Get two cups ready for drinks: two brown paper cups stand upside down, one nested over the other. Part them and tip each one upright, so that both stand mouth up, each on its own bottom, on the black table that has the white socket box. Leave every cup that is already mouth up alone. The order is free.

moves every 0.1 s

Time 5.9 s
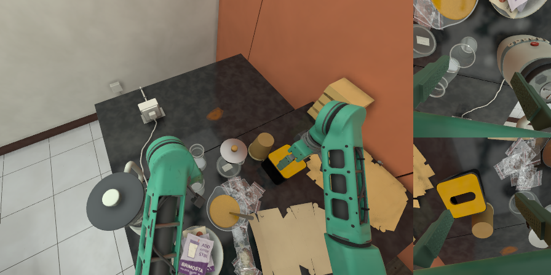C561 R578644306500600500411500454104e576608215 L483642281500600500411500454104e474601189

hold
B500498496
B500494487
B500488474
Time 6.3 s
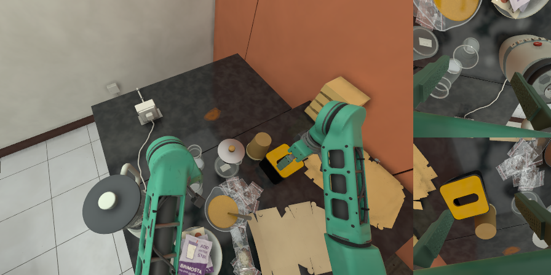C561 R578644306500600500411500454104e576608216 L483642281500600500411500454104e474601189

B500482461
B501477450
B502473440
B504469432
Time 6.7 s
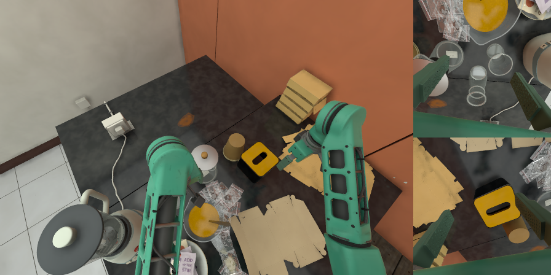C561 R578644306500600500411500454104e574608216 L483642281500600500411500454104e473601187

B505467427
B507466426
B508466425
B508468428
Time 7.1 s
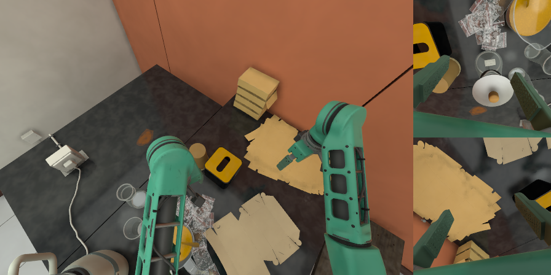C561 R578644306500600500411500454104e574608215 L483642281500600500411500454104e473601187

B507470432
B507473439
B506476448
B505481459
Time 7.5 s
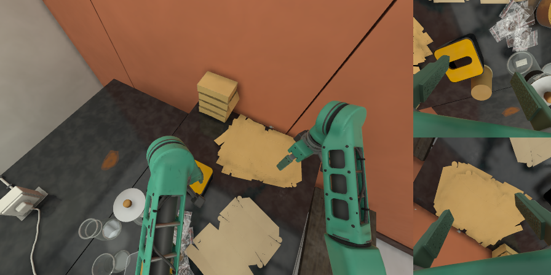C561 R578644306500600500411500454104e575608215 L483642281500600500411500454104e473601188

B504487471
B501495484
hold
hold
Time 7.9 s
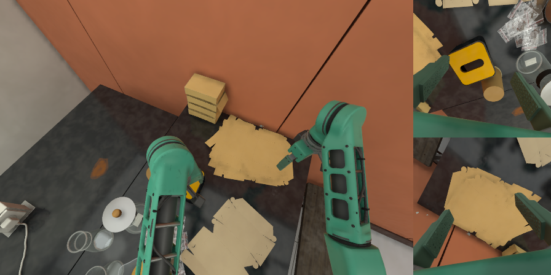C561 R578644306500600500411500454104e577608215 L483642281500600500411500454104e474601190

hold
hold
hold
hold
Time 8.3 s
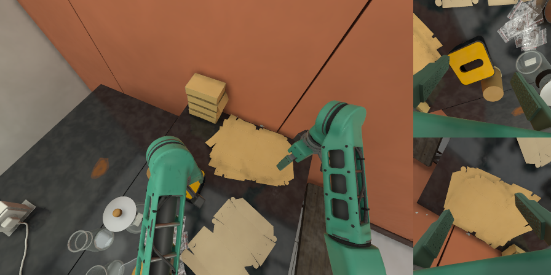C561 R578644306500600500411500454104e576608215 L483642281500600500411500454104e474601189

R491500499500496500500 L498492502500505501500
R481501498500491500500 L496483504501511503500
R468501499500483500500e500504500 L493471508502520505500
R459501499500477500500e500505503 L491466509503527507500e501495506
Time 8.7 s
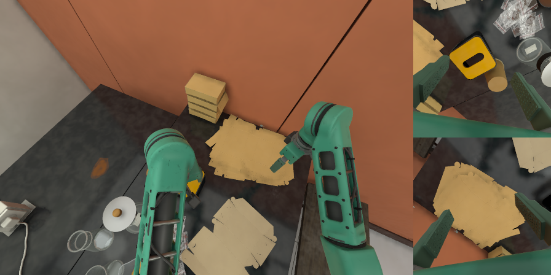C561 R569644306500600500420500440104e576608215 L481634283495600502404496472104e475599191

R455501500500473500500 L490462511503531508500
R456501499500472500500 L490463511503532508500
R459502499500471501500 L490465511503532508500
R460503499500471501500 L491467511503532508500
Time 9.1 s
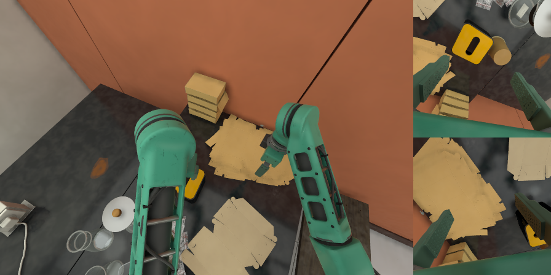C561 R552644305500600500450500414104e576608217 L477618287487599511402486516104e475596195

R461503499500470501500 L491469511503532509500
R462503500500470500500 L492469511504533509500e500497505
R463503500500470500500 L492470511504533508500e499495503
R464503499500470500500 L492471511503533508500e499496504
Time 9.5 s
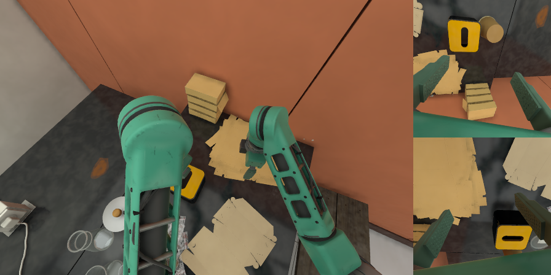C561 R536646305500600500490500400104e574607221 L474607292484596523422473556104e476595197

R465504499500470501500 L492472511503533508500e498499507
R466503500500470501500 L493472511503533508500e498498507
R466504500500470500500 L493471511504533508500
R466504500500470500500 L493472511504533509500
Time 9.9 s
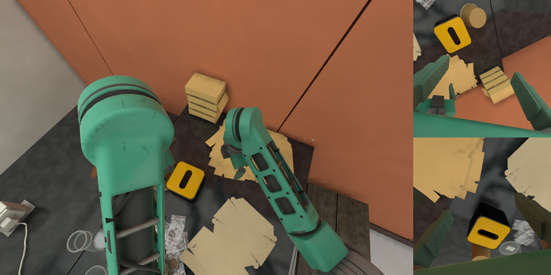C561 R522647305500600500532500405104e571605226 L471595296486593535459463583104e475594200

R467505500500470500500 L494473511503533509500
R467504499500470501500 L494473511503533508500
R466504499500470501500 L494473511503533508500
R467505499500470501500 L494474511504533508500
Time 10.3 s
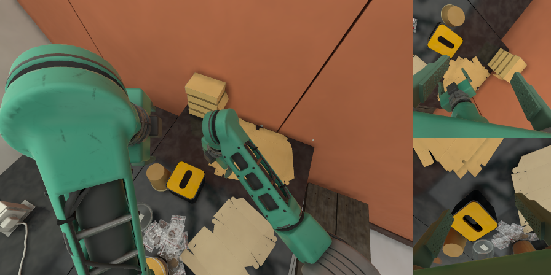C561 R509649305500600500569500427104e566604230 L468584301494590543504457590104e472593204

R467506500500469500500 L494474511504533509500
R467506500500470500500 L493474511504533508500
R466506500500470501500 L494473511503533508500
R466507499500470501500 L493473511503533508500
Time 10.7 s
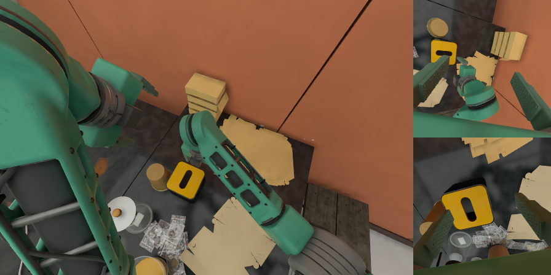C561 R495651305500600500593500462104e559603235 L466573305505588548549456575104e468588210

R465507499500470500500e490499506 L493474512503533508500e488475511
R464507500500470500500e489500505 L492474512504533508500e487472510
R464507500500470500500e489501506 L491474512504533508500e487470510
R464508500500470500500 L490474513504533508500
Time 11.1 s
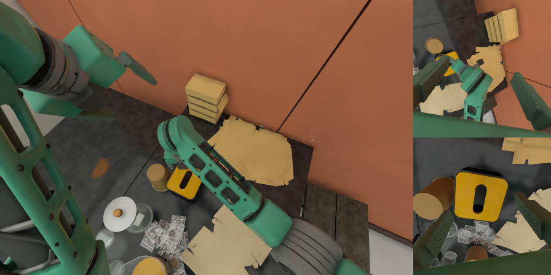C561 R481656304500600500600500505104e551604240 L462564310518587547582461542104e463579215

R462508500500471500500 L489474514504533508500
R461509500500471500500 L487475516504532509500
R460510499500471500500 L485476517504532508500
R459510499500472501500 L483477519503531508500
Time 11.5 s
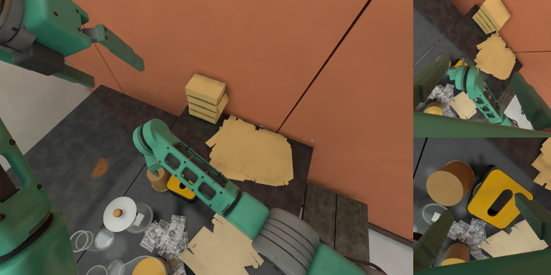C561 R465660304501600500590499544104e540600245 L457554317528587541595470499104e457565223

R458510500500474501500 L480480521503530508500
R459511500500476501500 L479483522503528507500
R467509500500481500500e482492507 L482489519503522505500e489457509
R477507499500487500500 L486493515503515504500
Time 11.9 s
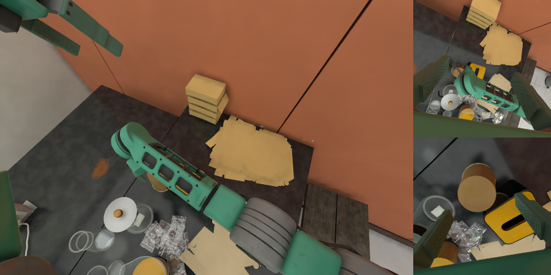C561 R450664304500600500572500570104e529595250 L449548325534589532591478464104e451548230

R489504499500494500500 L493497508502507502500
R496502500 L498499504501502501500
hold
L500501500
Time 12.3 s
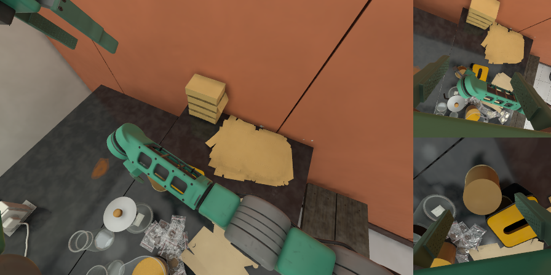C561 R448665304500600500570500572104e526594251 L448548326534589532590480460104e450544231

hold
R499503501
R500510501
R500520501500500501500
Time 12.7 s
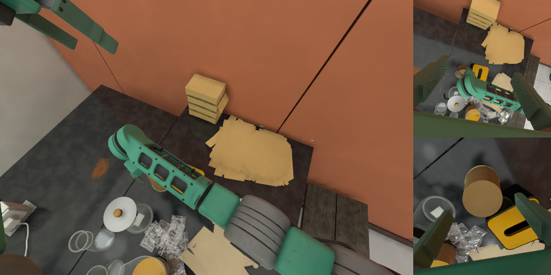C561 R448666304500600500570500572104e526594251 L448548326533589532590480461104e450544230

R500531501
R501535500
R500529500
R499519500
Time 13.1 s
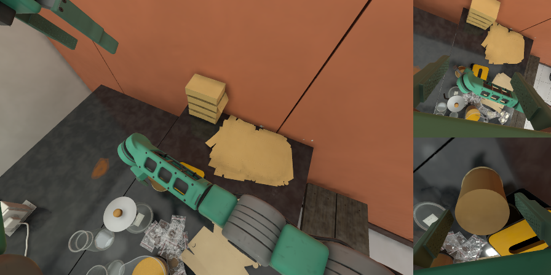C561 R448680304500600500570500572104e525597252 L448548326533589532590480461104e450544231

R500509500
hold
hold
R500500500500500500474
hold
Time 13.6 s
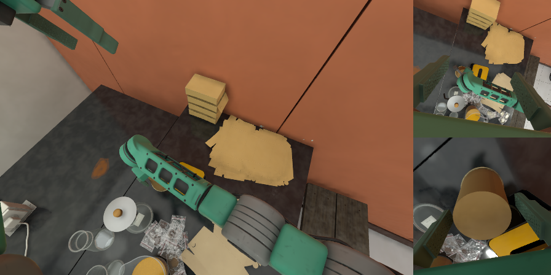C561 R448681304499600500570500572104e525598252 L448548326533589532590480461104e450544231

hold
hold
hold
hold
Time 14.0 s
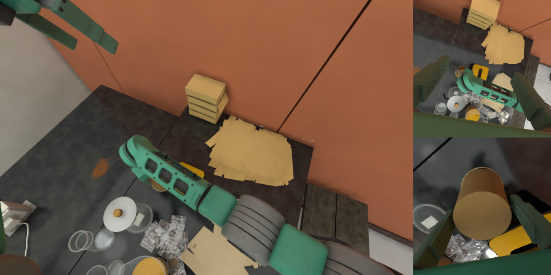C561 R448681304499600500570500572084e525598252 L448548326533589532590480461104e450544231

hold
hold
R500494501
R499483501
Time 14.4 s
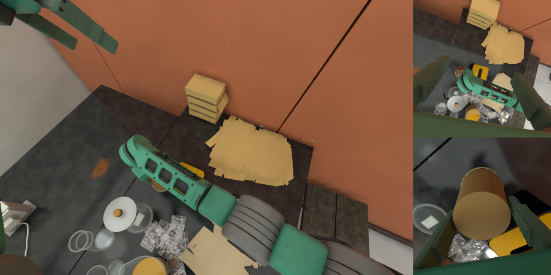C561 R448680304500600500570500572079e525598252 L448548326533589532590480461104e450544231

R498469501
R497457501
R497451501
R497448502
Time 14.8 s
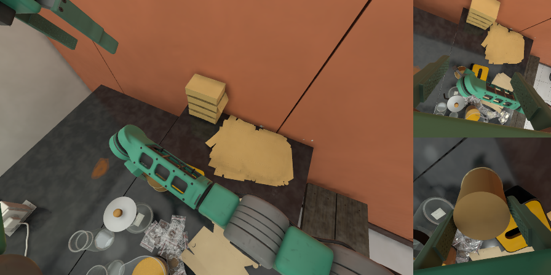C561 R447665305499600500570501572078e525594251 L448548326533589532590480461104e450544231

R498455501
R499467501
R500481500
R500492500
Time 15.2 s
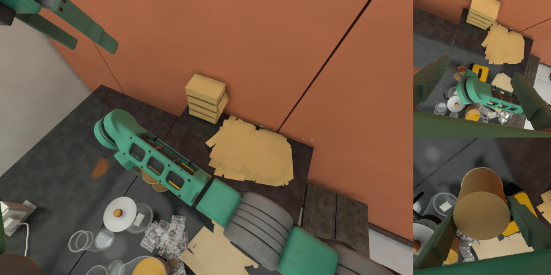C561 R447651305499600500570501572078e525590251 L448548326533589532590480461104e450544230

hold
hold
R500490502502500501500
R500481506506500502500
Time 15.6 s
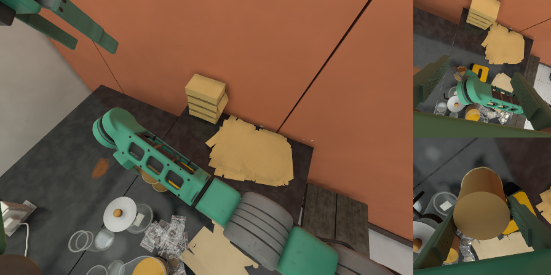C561 R447650305499600500570500572078e525589251 L448548326533589532590480461104e450544231

R500473512515500506500
R500473516524501510500
R501472518530502513500
R501472519532502514500
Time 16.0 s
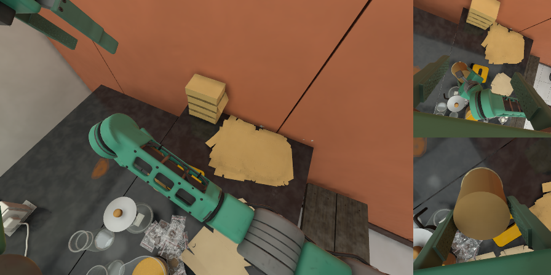C561 R447638311487595530571488569078e533597243 L448548326534589532590480461104e450544231

R500472519532501514500
R500472518533501514500
R500472517533501514500
R500472516532502514500
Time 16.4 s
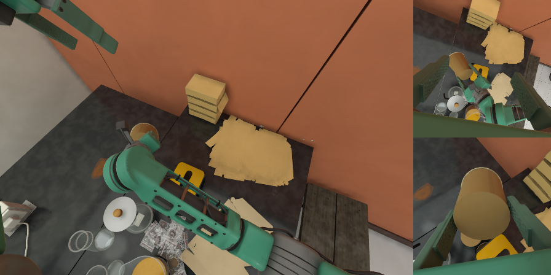C561 R447626319472568567576473559078e545610233 L448548326534589532590480461104e450544231

R501471516533502515500
R501471515533501515500
R502472512533501514500
R503471511533501514500
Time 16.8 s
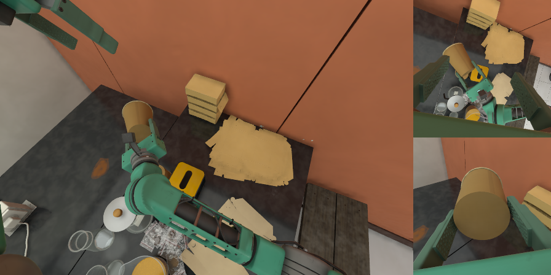C561 R448616324465532588583467545078e553618227 L448548326534589532590480461104e450544231

R503471510533501514500e508514497
R504471509533501514500
R504471508533501514500
R504472507533501514500
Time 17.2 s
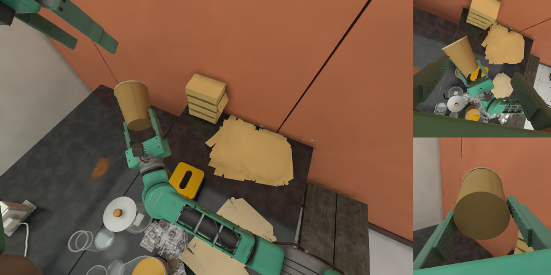C561 R450602328466478592591467526078e555624227 L448548326533589532590480461104e450544231

R504471506533501514500
R506471505533501514500
R507470504534501514500
R507470503533501514500
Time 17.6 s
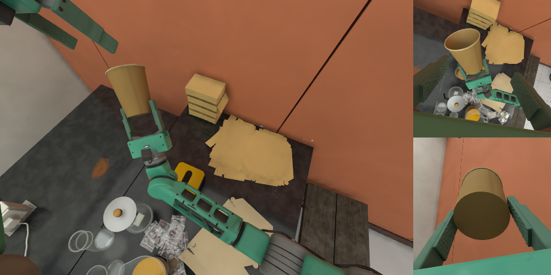C561 R453591330477435572597477511078e547625234 L448548326533589532590480461104e450544231

R507470503532501514500
R507471503529501513500
R507477503523501509500
R505483502516500506500
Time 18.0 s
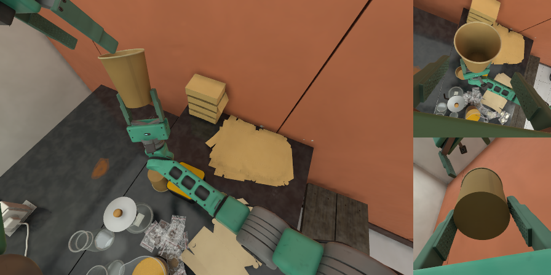C561 R455580332491409541600492503078e534614249 L448548326533589532590480461104e450544230

R503492501508500503500
hold
hold
hold
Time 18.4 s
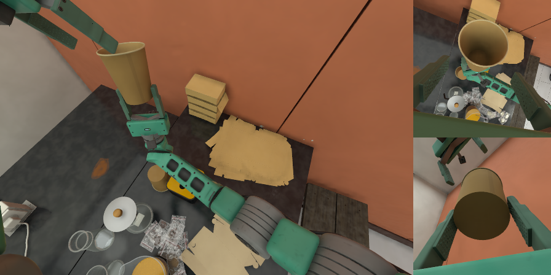C561 R456578332493406534600494503078e531610253 L448548326533589532590480461104e450544231

hold
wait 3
L502507503
L505515507
L509528512499499500500
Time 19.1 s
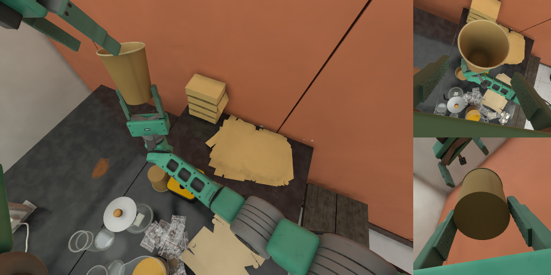C561 R456578332493406534600494503078e531610253 L449551327533589532590480461104e451546231

R500500500 L512536515499499500500
L514541516499499499500
L514540515
L512532512500499500500
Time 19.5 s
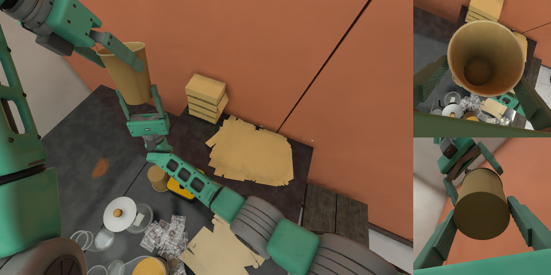C561 R456578332493406534600494503078e531610253 L454566333534589531590479462104e453556234

L509524509500500500481
L505513505500500500500
hold
hold
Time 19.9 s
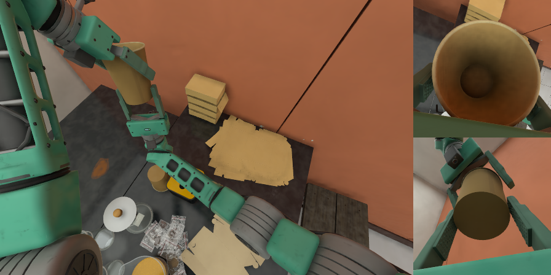C561 R456578332493406534600494503078e531610253 L456572336533589531590479462104e455560235

hold
hold
hold
hold
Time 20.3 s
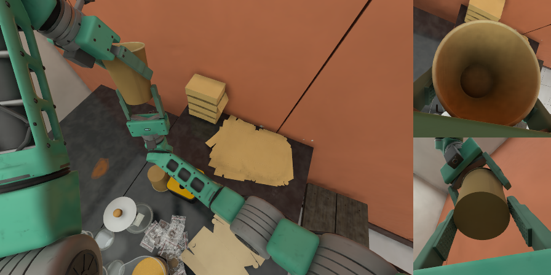C561 R456578332493406534600494503078e531610253 L456572336533589531590479462092e454560235

hold
hold
hold
hold
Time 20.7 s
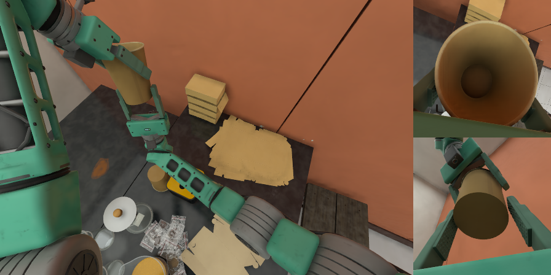C561 R456577332493406534600494503078e531610253 L456572336533589531590479462087e454560235

R500500500500500500526
hold
hold
hold
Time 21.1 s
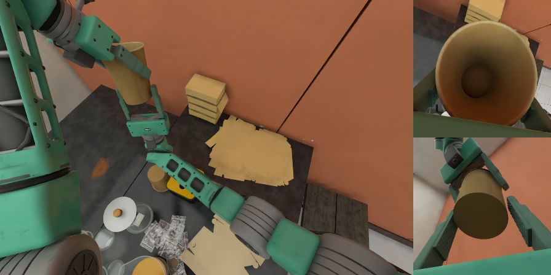C561 R456578332493406534600494503079e531610253 L456572336533589531590479462086e454560235

hold
hold
hold
hold
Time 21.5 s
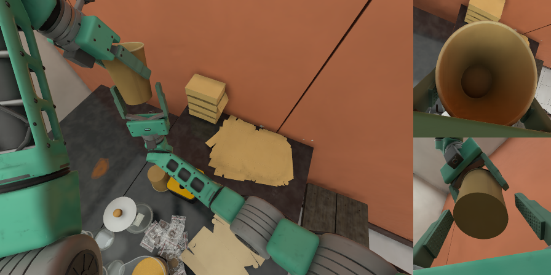C561 R456577332493406534600494503104e531610253 L456572336533589531590479462086e454560235

R500501499 L500498501
R500508497 L499489504
R500516494499500500500 L495479505500499500500
R500526492495500498500 L479473495500493502500
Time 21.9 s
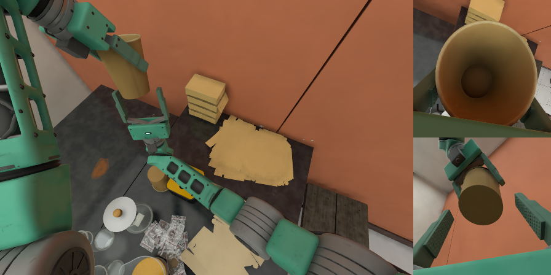C561 R456582330493407535600494503104e531611252 L455567337533589531591479464086e454556236

R499532491490500496500 L462477481500487503500
R497534490484499493500 L451490468500482504500
R495530492480499491500 L448503462500480504500
R494527494477499490500 L448514460500478504500
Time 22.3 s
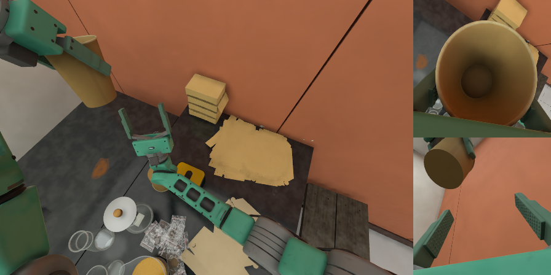C561 R455594327484418555599485506104e539620242 L435564324519590539598485488086e449560229

R493525495477499490500 L450523461500477504500
R492523495477499490500 L451530463500475505500
R493524495476499490500 L453533465500474505500
R494524494476499490500 L455535466500474505500
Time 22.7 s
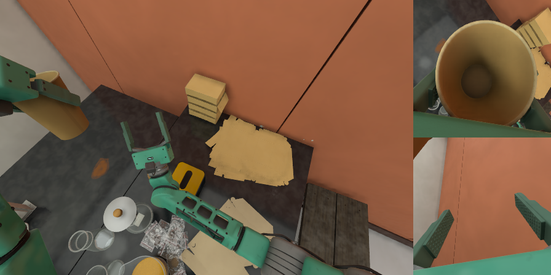C561 R452604325473444578596475514104e550627231 L416575310499591542597491522086e447576218

R494524494476499490500 L456537466499474505500e500543480
R493523494476499490500e510503491 L457538467499473506500e501541480
R494523493476499490500 L459539468500473506500
R494524493476499490500 L459539468500472506500
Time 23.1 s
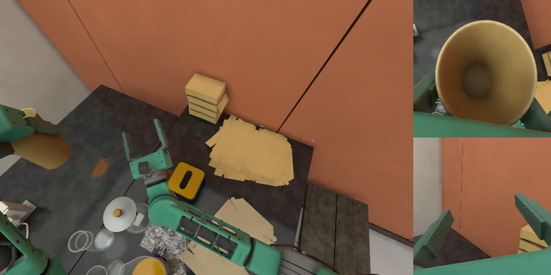C561 R449613322466476591591468525104e556628226 L399590296477590538582497557086e447592209

R495525492476499490500 L460538467500472506500
R495524493476499489500 L460537467500472506500
R496524493476499489500 L460537466500472506500
R496526492476499489500 L461538465500472506500
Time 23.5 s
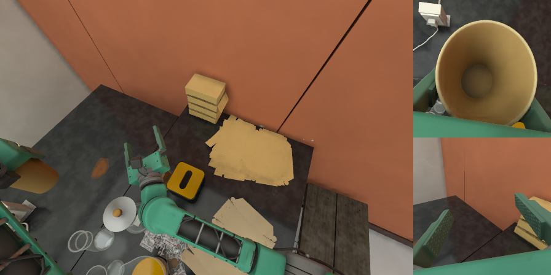C561 R447623319464512593586465537104e557625224 L382606283457587525554503584086e449604201

R497526492476499490500 L461538465500472506500
R498525491476499490500 L462537466500472506500
R498525491476499490500 L463537466500472505500
R498525491475499489500 L463539465500472505500
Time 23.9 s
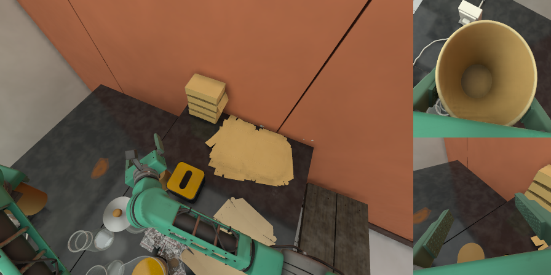C561 R446633315467546583581468550104e554621226 L367621268445583505517505598086e449610196

R498525491475499489500 L464540465500473506500
R499524490476499490500 L466541466500474506500
R501525490476499490500 L467544467500474506500
R501524490476499490500 L469546469500474505500
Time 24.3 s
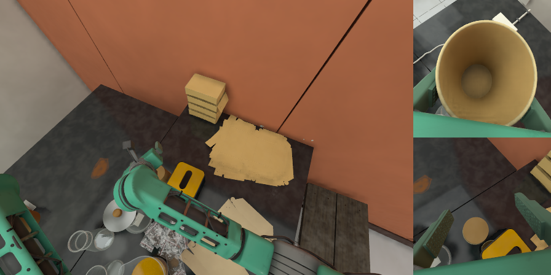C561 R446643311474575561576476561104e547615230 L353638255441579484480505598086e447614193

R501524491476499489500 L471549471500475505500
R501524491477499490500 L474552473500476505500
R502524491477499490500 L478556476500477505500
R503526490476499490500e477471523 L484560480500479504500e490499506
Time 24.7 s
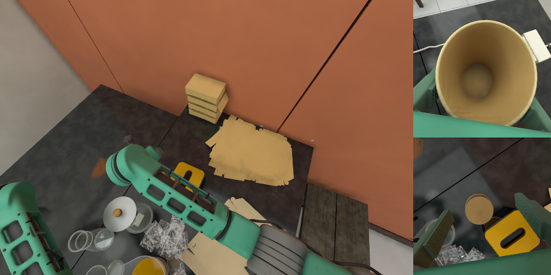C561 R447653308486593533572486568104e538608238 L343660244445575464448503585086e442614196

R502525491476499490500 L489560486500481504500e483497514
R503526492477499490500 L494555491500485503500
R503527493479499491500 L498546496500490502500
R502521495486499494500 L500535499500495501500
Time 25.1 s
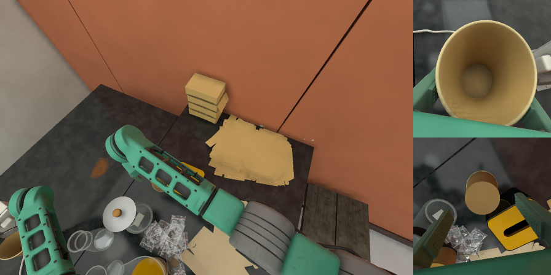C561 R448663305498600504570499571104e528597248 L341680240450573454433500574086e435611201

R502517497493500497500 L501526500
R501511498 L501514500
R500505499499500500500
R499500501 L500500501501500500500
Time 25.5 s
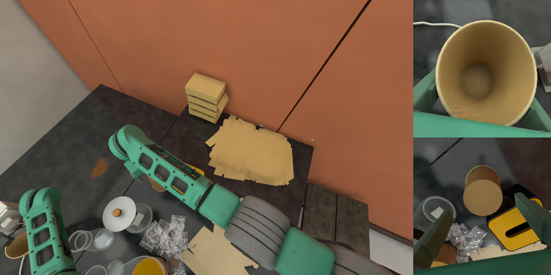C561 R448666304500600500570501572104e526595251 L341685240450573453432500574086e433610204

L500500501
hold
hold
R501507500 L500502500
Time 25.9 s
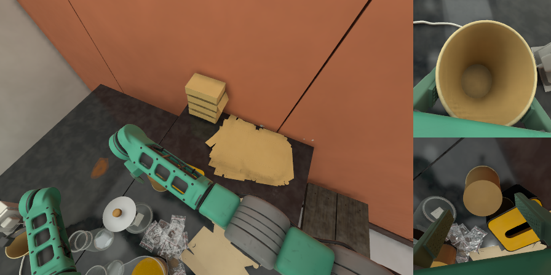C561 R448666304499600500570501572104e526595251 L341686240450573454432500573086e434610204

R501516500 L500504500
R502528500500499499500 L500507500
R501533501 L500509500
R500531500 L499508500
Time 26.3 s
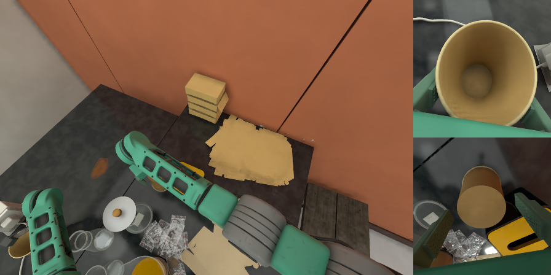C561 R448678304501600500569500572104e525597251 L341688241450573454432500573086e433609204

R500523500501500500471 L499506500500500500518
R499512500
R500505500 L501502500
hold
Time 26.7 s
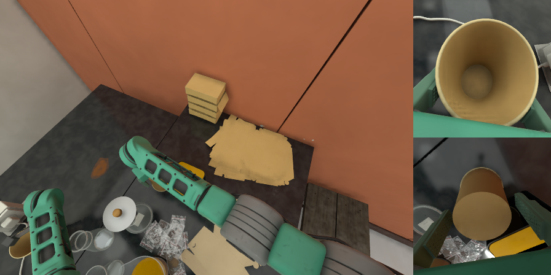C561 R448682304500600500569499572102e524598252 L341690240450573454432500573087e432609205

hold
hold
hold
hold
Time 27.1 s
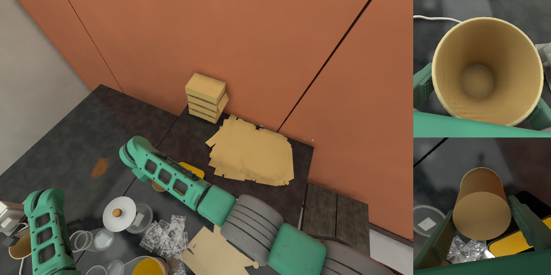C561 R448682304500600500569499572079e524598252 L341690240450573454432500573104e432609205

hold
hold
R499499500 L501499501
R496491502 L506491506
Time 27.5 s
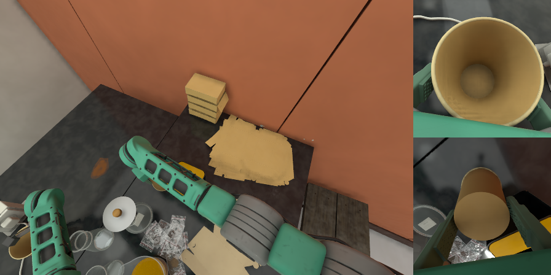C561 R448682304500600500569499572076e524598252 L341690241450573454432500573104e432609205

R493480503e495487503 L513481512e505503500
R491464505 L521468521500501500500
R491454505 L528459527500503500500
R493447503501501501500 L532454531500510498500
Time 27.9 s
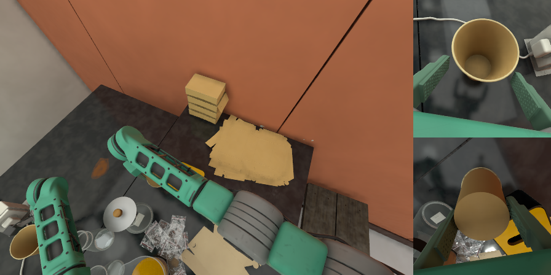C561 R445668306500600501569499572075e522593253 L350676250449573456435500576104e438611204

R495446504504501502500 L532452531499516497500
R497455507513500505500 L531453530499521496500
R498464511521500509500 L531454529499524495500
R500470513526501511500 L531454529499525495500
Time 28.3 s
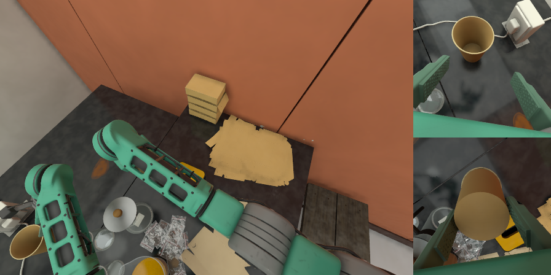C561 R443650309491597521570491571075e527595247 L363657262442576472461504592104e448615200

R501471515527502512500 L531456529499526495500
R500472517528501512500 L530456530500527495500
R500472517528501512500 L530457529500527494500
R501473515527501512500 L530458528500528494500
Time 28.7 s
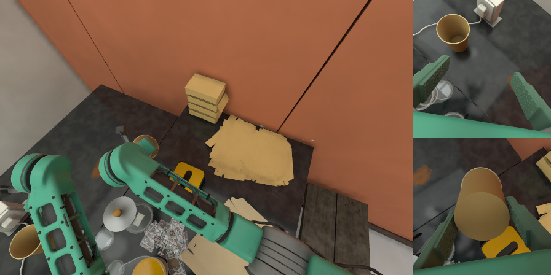C561 R444638316477580556574477563075e538606237 L376639274441581494498506600104e454615197

R501473515528501512500 L530458529500529494500
R502472514528501512500 L531458529500529494500
R502473513528501512500 L531459528500529495500
R502472513528501512500 L531459527500529495500
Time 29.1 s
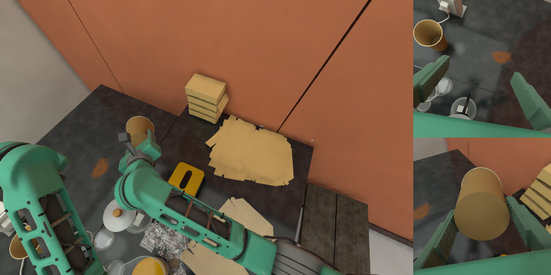C561 R445627321467549581580468551075e548614230 L388623285450585517539505592104e455612198

R503473512528501512500 L532459527499529494500
R503472510528501512500 L533459527499530494500
R503472510528501512500 L533459527500530494500
R503473508528501512500 L533459525500529494500
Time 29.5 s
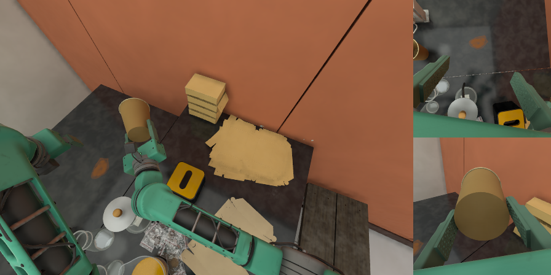C561 R446615325464509593586465537075e553621227 L402606296467588534573501568104e454605203

R504473508528501512500 L533459525500529494500
R505472507529501513500 L534457525500530494500
R505472507528501512500 L535458524500529494500
R506472506528501512500 L536456524500529494500
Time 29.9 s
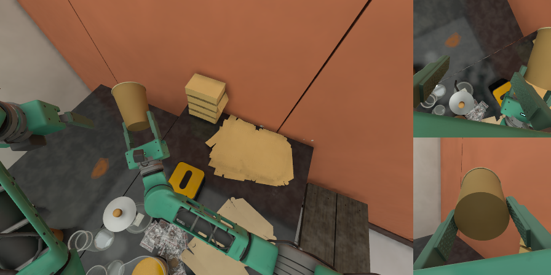C561 R448603328468468589592468522075e553625228 L416589306490590542594495533104e451593210

R506472505528501512500 L536456524500528494500
R507472504528501512500 L536455523500527494500
R507471504528501512500 L536454523500527494500
R508470503528501512500 L537453524500526495500
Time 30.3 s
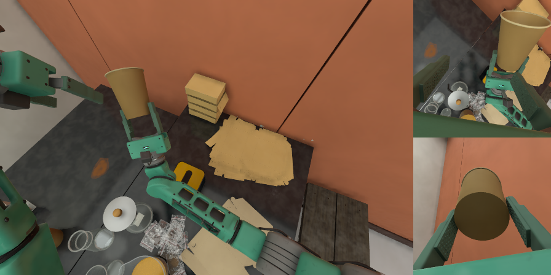C561 R452592330478432570597478510075e547625234 L430570315514590541599487495104e449575219

R508470503528501511500 L536453524500524495500
R509471502526500511500 L535455522500522495500
R509473503524500510500 L533457520500520496500
R508477503519501508500 L526464516500515497500
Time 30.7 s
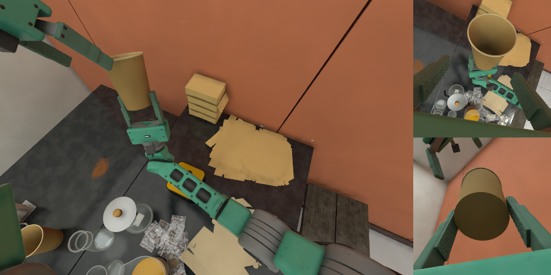C561 R455581331490410543599490504075e536617246 L444553324530589533592481466104e449552228

R506482502514501506500 L519473512501510498500
R503490501508500503500 L510485506
R502497500503500501500
L501499500500500500500
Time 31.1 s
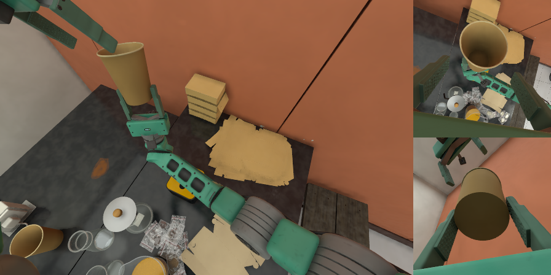C561 R456577331493406533600494503075e531611253 L448548326533589532590480461104e450543230

hold
hold
L502508503
L505516506
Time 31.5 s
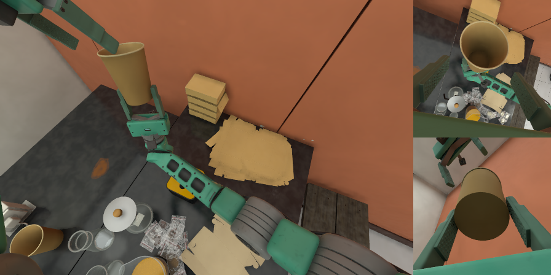C561 R456577331494406534600494503075e531611253 L448550327533589532590480461104e450544231

L509529510499499499500
L512537513499498499500
L514543514499498499500
L515541514499498500500
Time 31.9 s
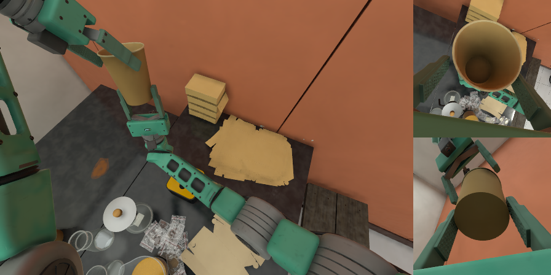C561 R456577331494406534600494503075e531611253 L452562331534589531590479463104e452554233

L512534512
L509523509500499500482
L504512504
L502504501
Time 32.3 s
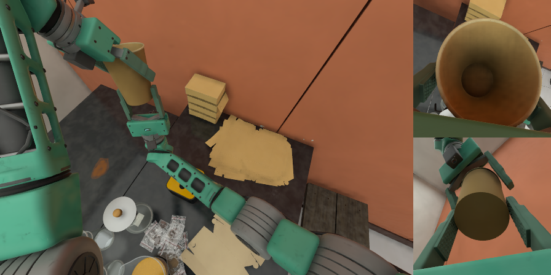C561 R457577331494406534600494503075e531611253 L456573335533589531591479464104e455561234

hold
hold
hold
hold
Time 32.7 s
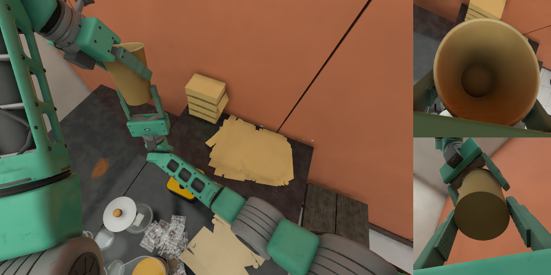C561 R456577331493406534600494503075e531611253 L457573335533589531591479464088e455561234

L500501500500500500495
hold
hold
R500500500500500500529 L500500500500500500490
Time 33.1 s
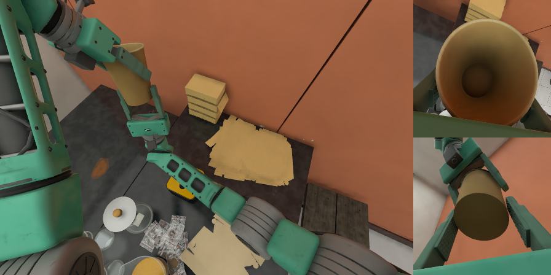C561 R456577331493406534600494503075e531611253 L457573335533589531591479464085e455561234

hold
L500500500500500500505
hold
L500499500500500500505
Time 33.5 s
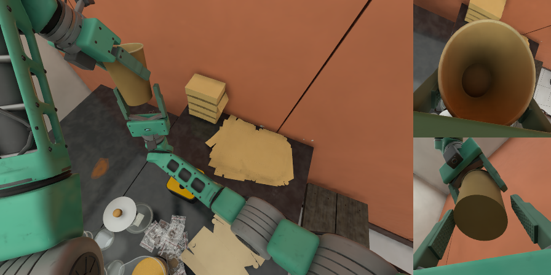C561 R456577331493406534600494503094e531611253 L457573335533589531591479464083e455561234

hold
L500500500
hold
R500501499 L500498501
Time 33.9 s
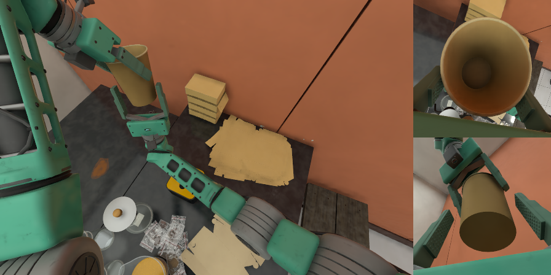C561 R456577331493406534600494503104e531611253 L457573335533589531591479464087e455561234

R500506498 L499489504
R500513495 L494480506
R501522492 L476474502501496501500
R502528490 L456477494501492502500
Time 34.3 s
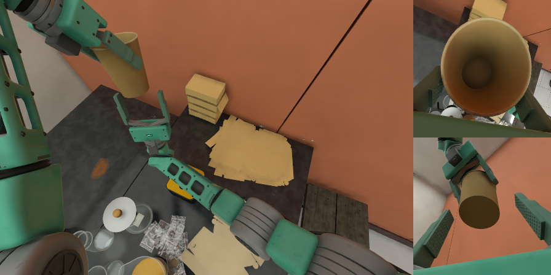C561 R457584329493406534600494503104e531611252 L450565336532589533592479467086e453554235

R502526490 L443488484502489503500
R501517493 L439501479502487503500e478522487
R501509497e496498501 L439517477502485503500e479535485
Re496496502 L442528478502485503500
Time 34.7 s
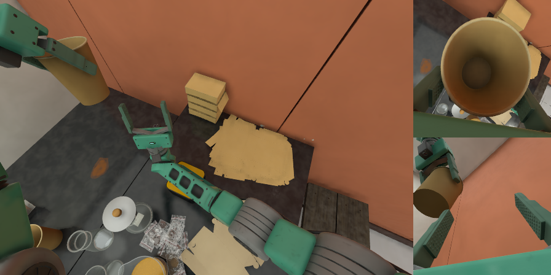C561 R457590327493406534600494503104e530611252 L426567328521589540597484484086e444560230

L446534480503484504500
L447540481503483504500
L451543481503483504500
L451545482502482504500
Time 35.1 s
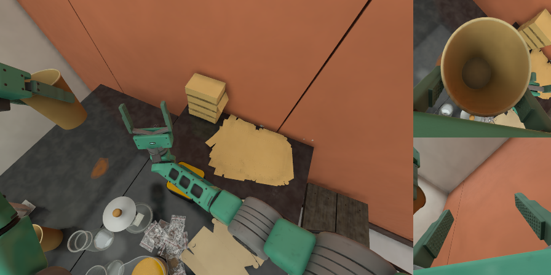C561 R457590327493406534600494503104e529610253 L405583320506588547599490507086e439578223

L453546483502482505500
L454546483503482505500
L454548482503481505500
L453547482503481504500
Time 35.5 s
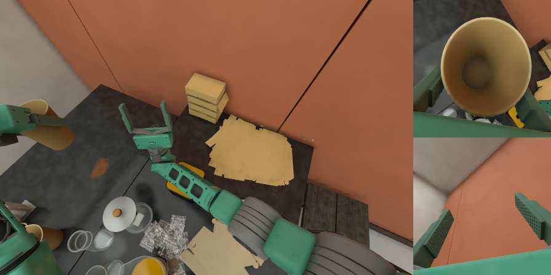C561 R457590327493406533600494503104e529610253 L389599314490586550595494529086e438594214

L454547482503481505500
L454547482503481505500
L456548482503481505500
L456548482503481505500
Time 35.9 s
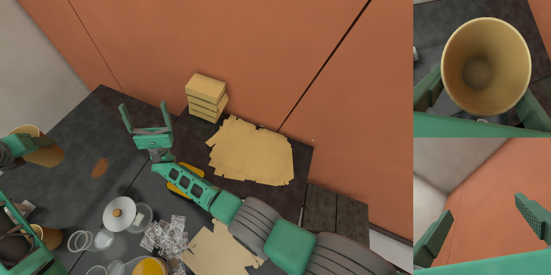C561 R457590327493406534600494503104e529610253 L368621306469583547583499556086e439605207

L458550483503481504500
L460552483503482504500
L462553484503483504500
L465556485503484504500
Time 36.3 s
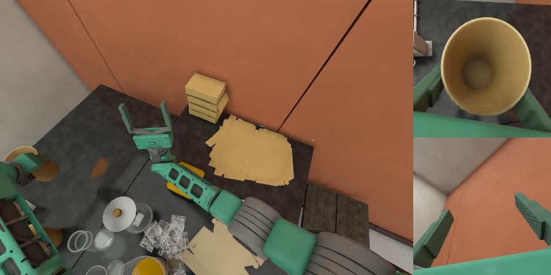C561 R457590327493406534600494503104e529610252 L351642299454579541566500575086e439612202

L469558487503484504500
L473560488503485504500
L479562490502486504500
L485562493502488503500
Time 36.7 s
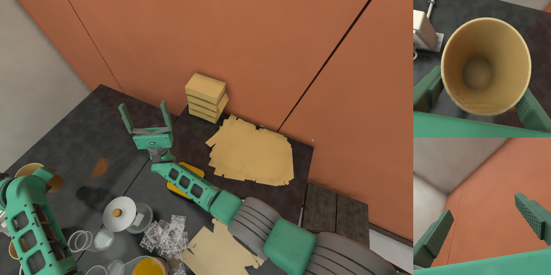C561 R457590327493406534600494503104e529610252 L341667294442575533550501587086e439615201

L492555497502491503500
L497546499502493502500
L500534500
L501524501
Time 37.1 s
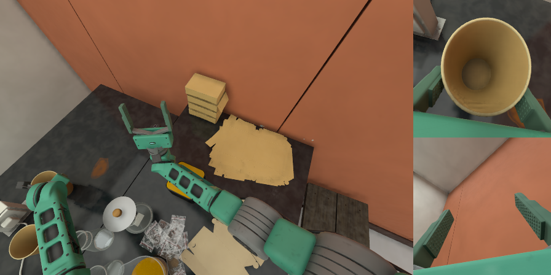C561 R457590327493406534600494503104e529610252 L339684293438573529543500590086e437614203

L500513501
hold
hold
hold
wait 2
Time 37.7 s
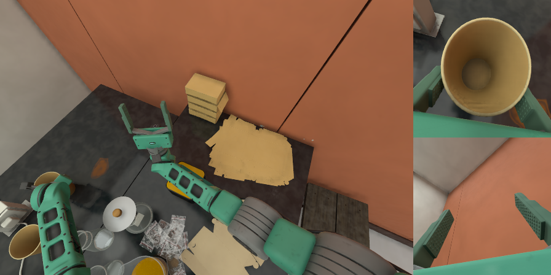C561 R457590327493406534600494503104e529610252 L339686293438573529543500590086e436613204

L500502500499500497500
L499503500498500494500
L496504501498500493500
L494505502498500494518
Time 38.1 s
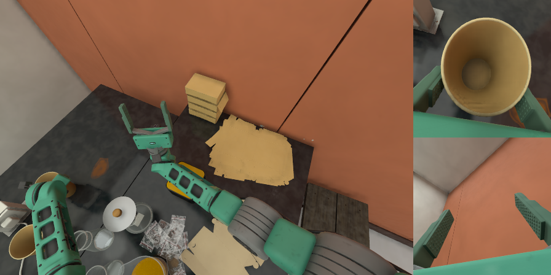C561 R457590327493406534600494503104e529610252 L339687293443577528543499590086e433610207

hold
hold
hold
L501502499
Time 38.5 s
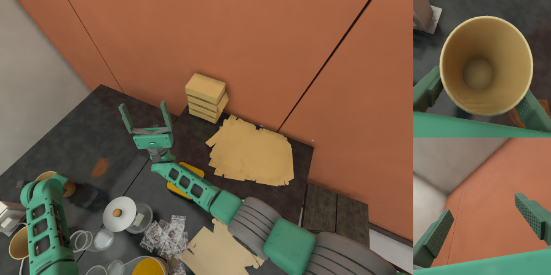C561 R457590327493406534600494503104e529610252 L338688293445579527543499590089e431607209

hold
hold
hold
L501499499
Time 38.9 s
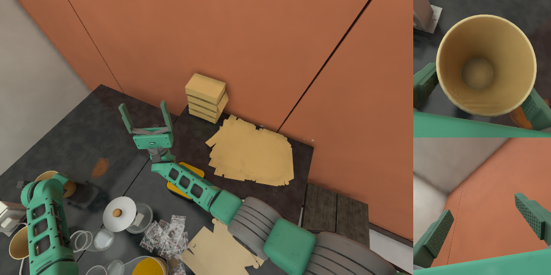C561 R457590327493406534600494503104e529610252 L338688293445579527543499590104e431606209

L505492497
L512484494
L520472491
L525464488
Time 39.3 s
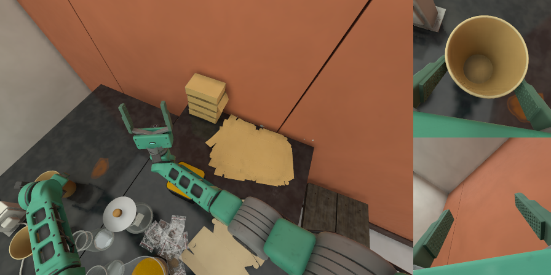C561 R457590327493406533600494503104e529610253 L341684292445579527543499590104e437613203

L525457488
L523454488
L516452492
L509453496
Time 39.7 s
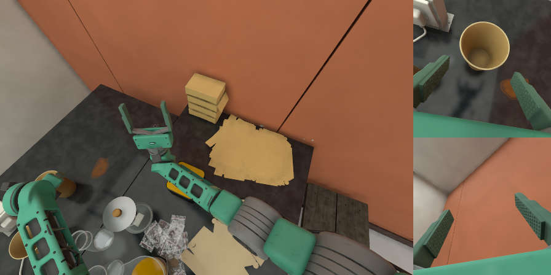C561 R457590327493406533600494503104e529610253 L351664287445579527543499590104e445619195

L503461499
L500474500
L499488500
hold
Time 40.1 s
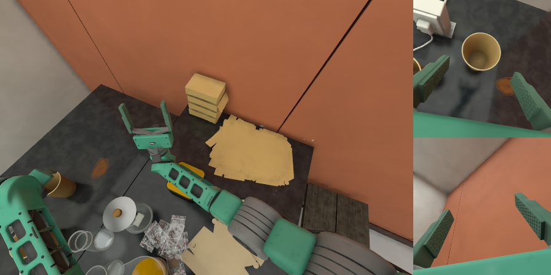C561 R457590327493406534600494503104e529610253 L352653286445579527543499590104e445618196

L500499500
hold
hold
hold
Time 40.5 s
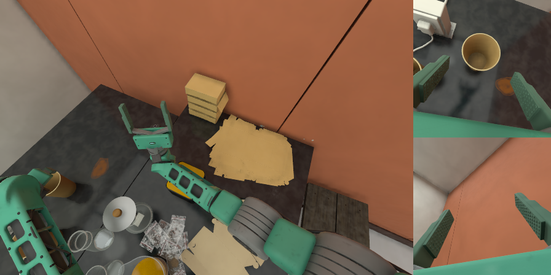C561 R457590327493406534600494503104e529610252 L352652286445579527543499590104e445618196

hold
hold
hold
hold
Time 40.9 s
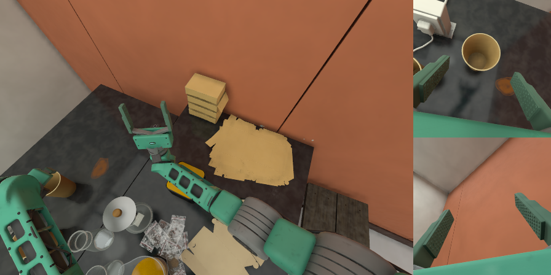C561 R457590327493406534600494503104e529610252 L352652286445579527543499590104e445618196

done
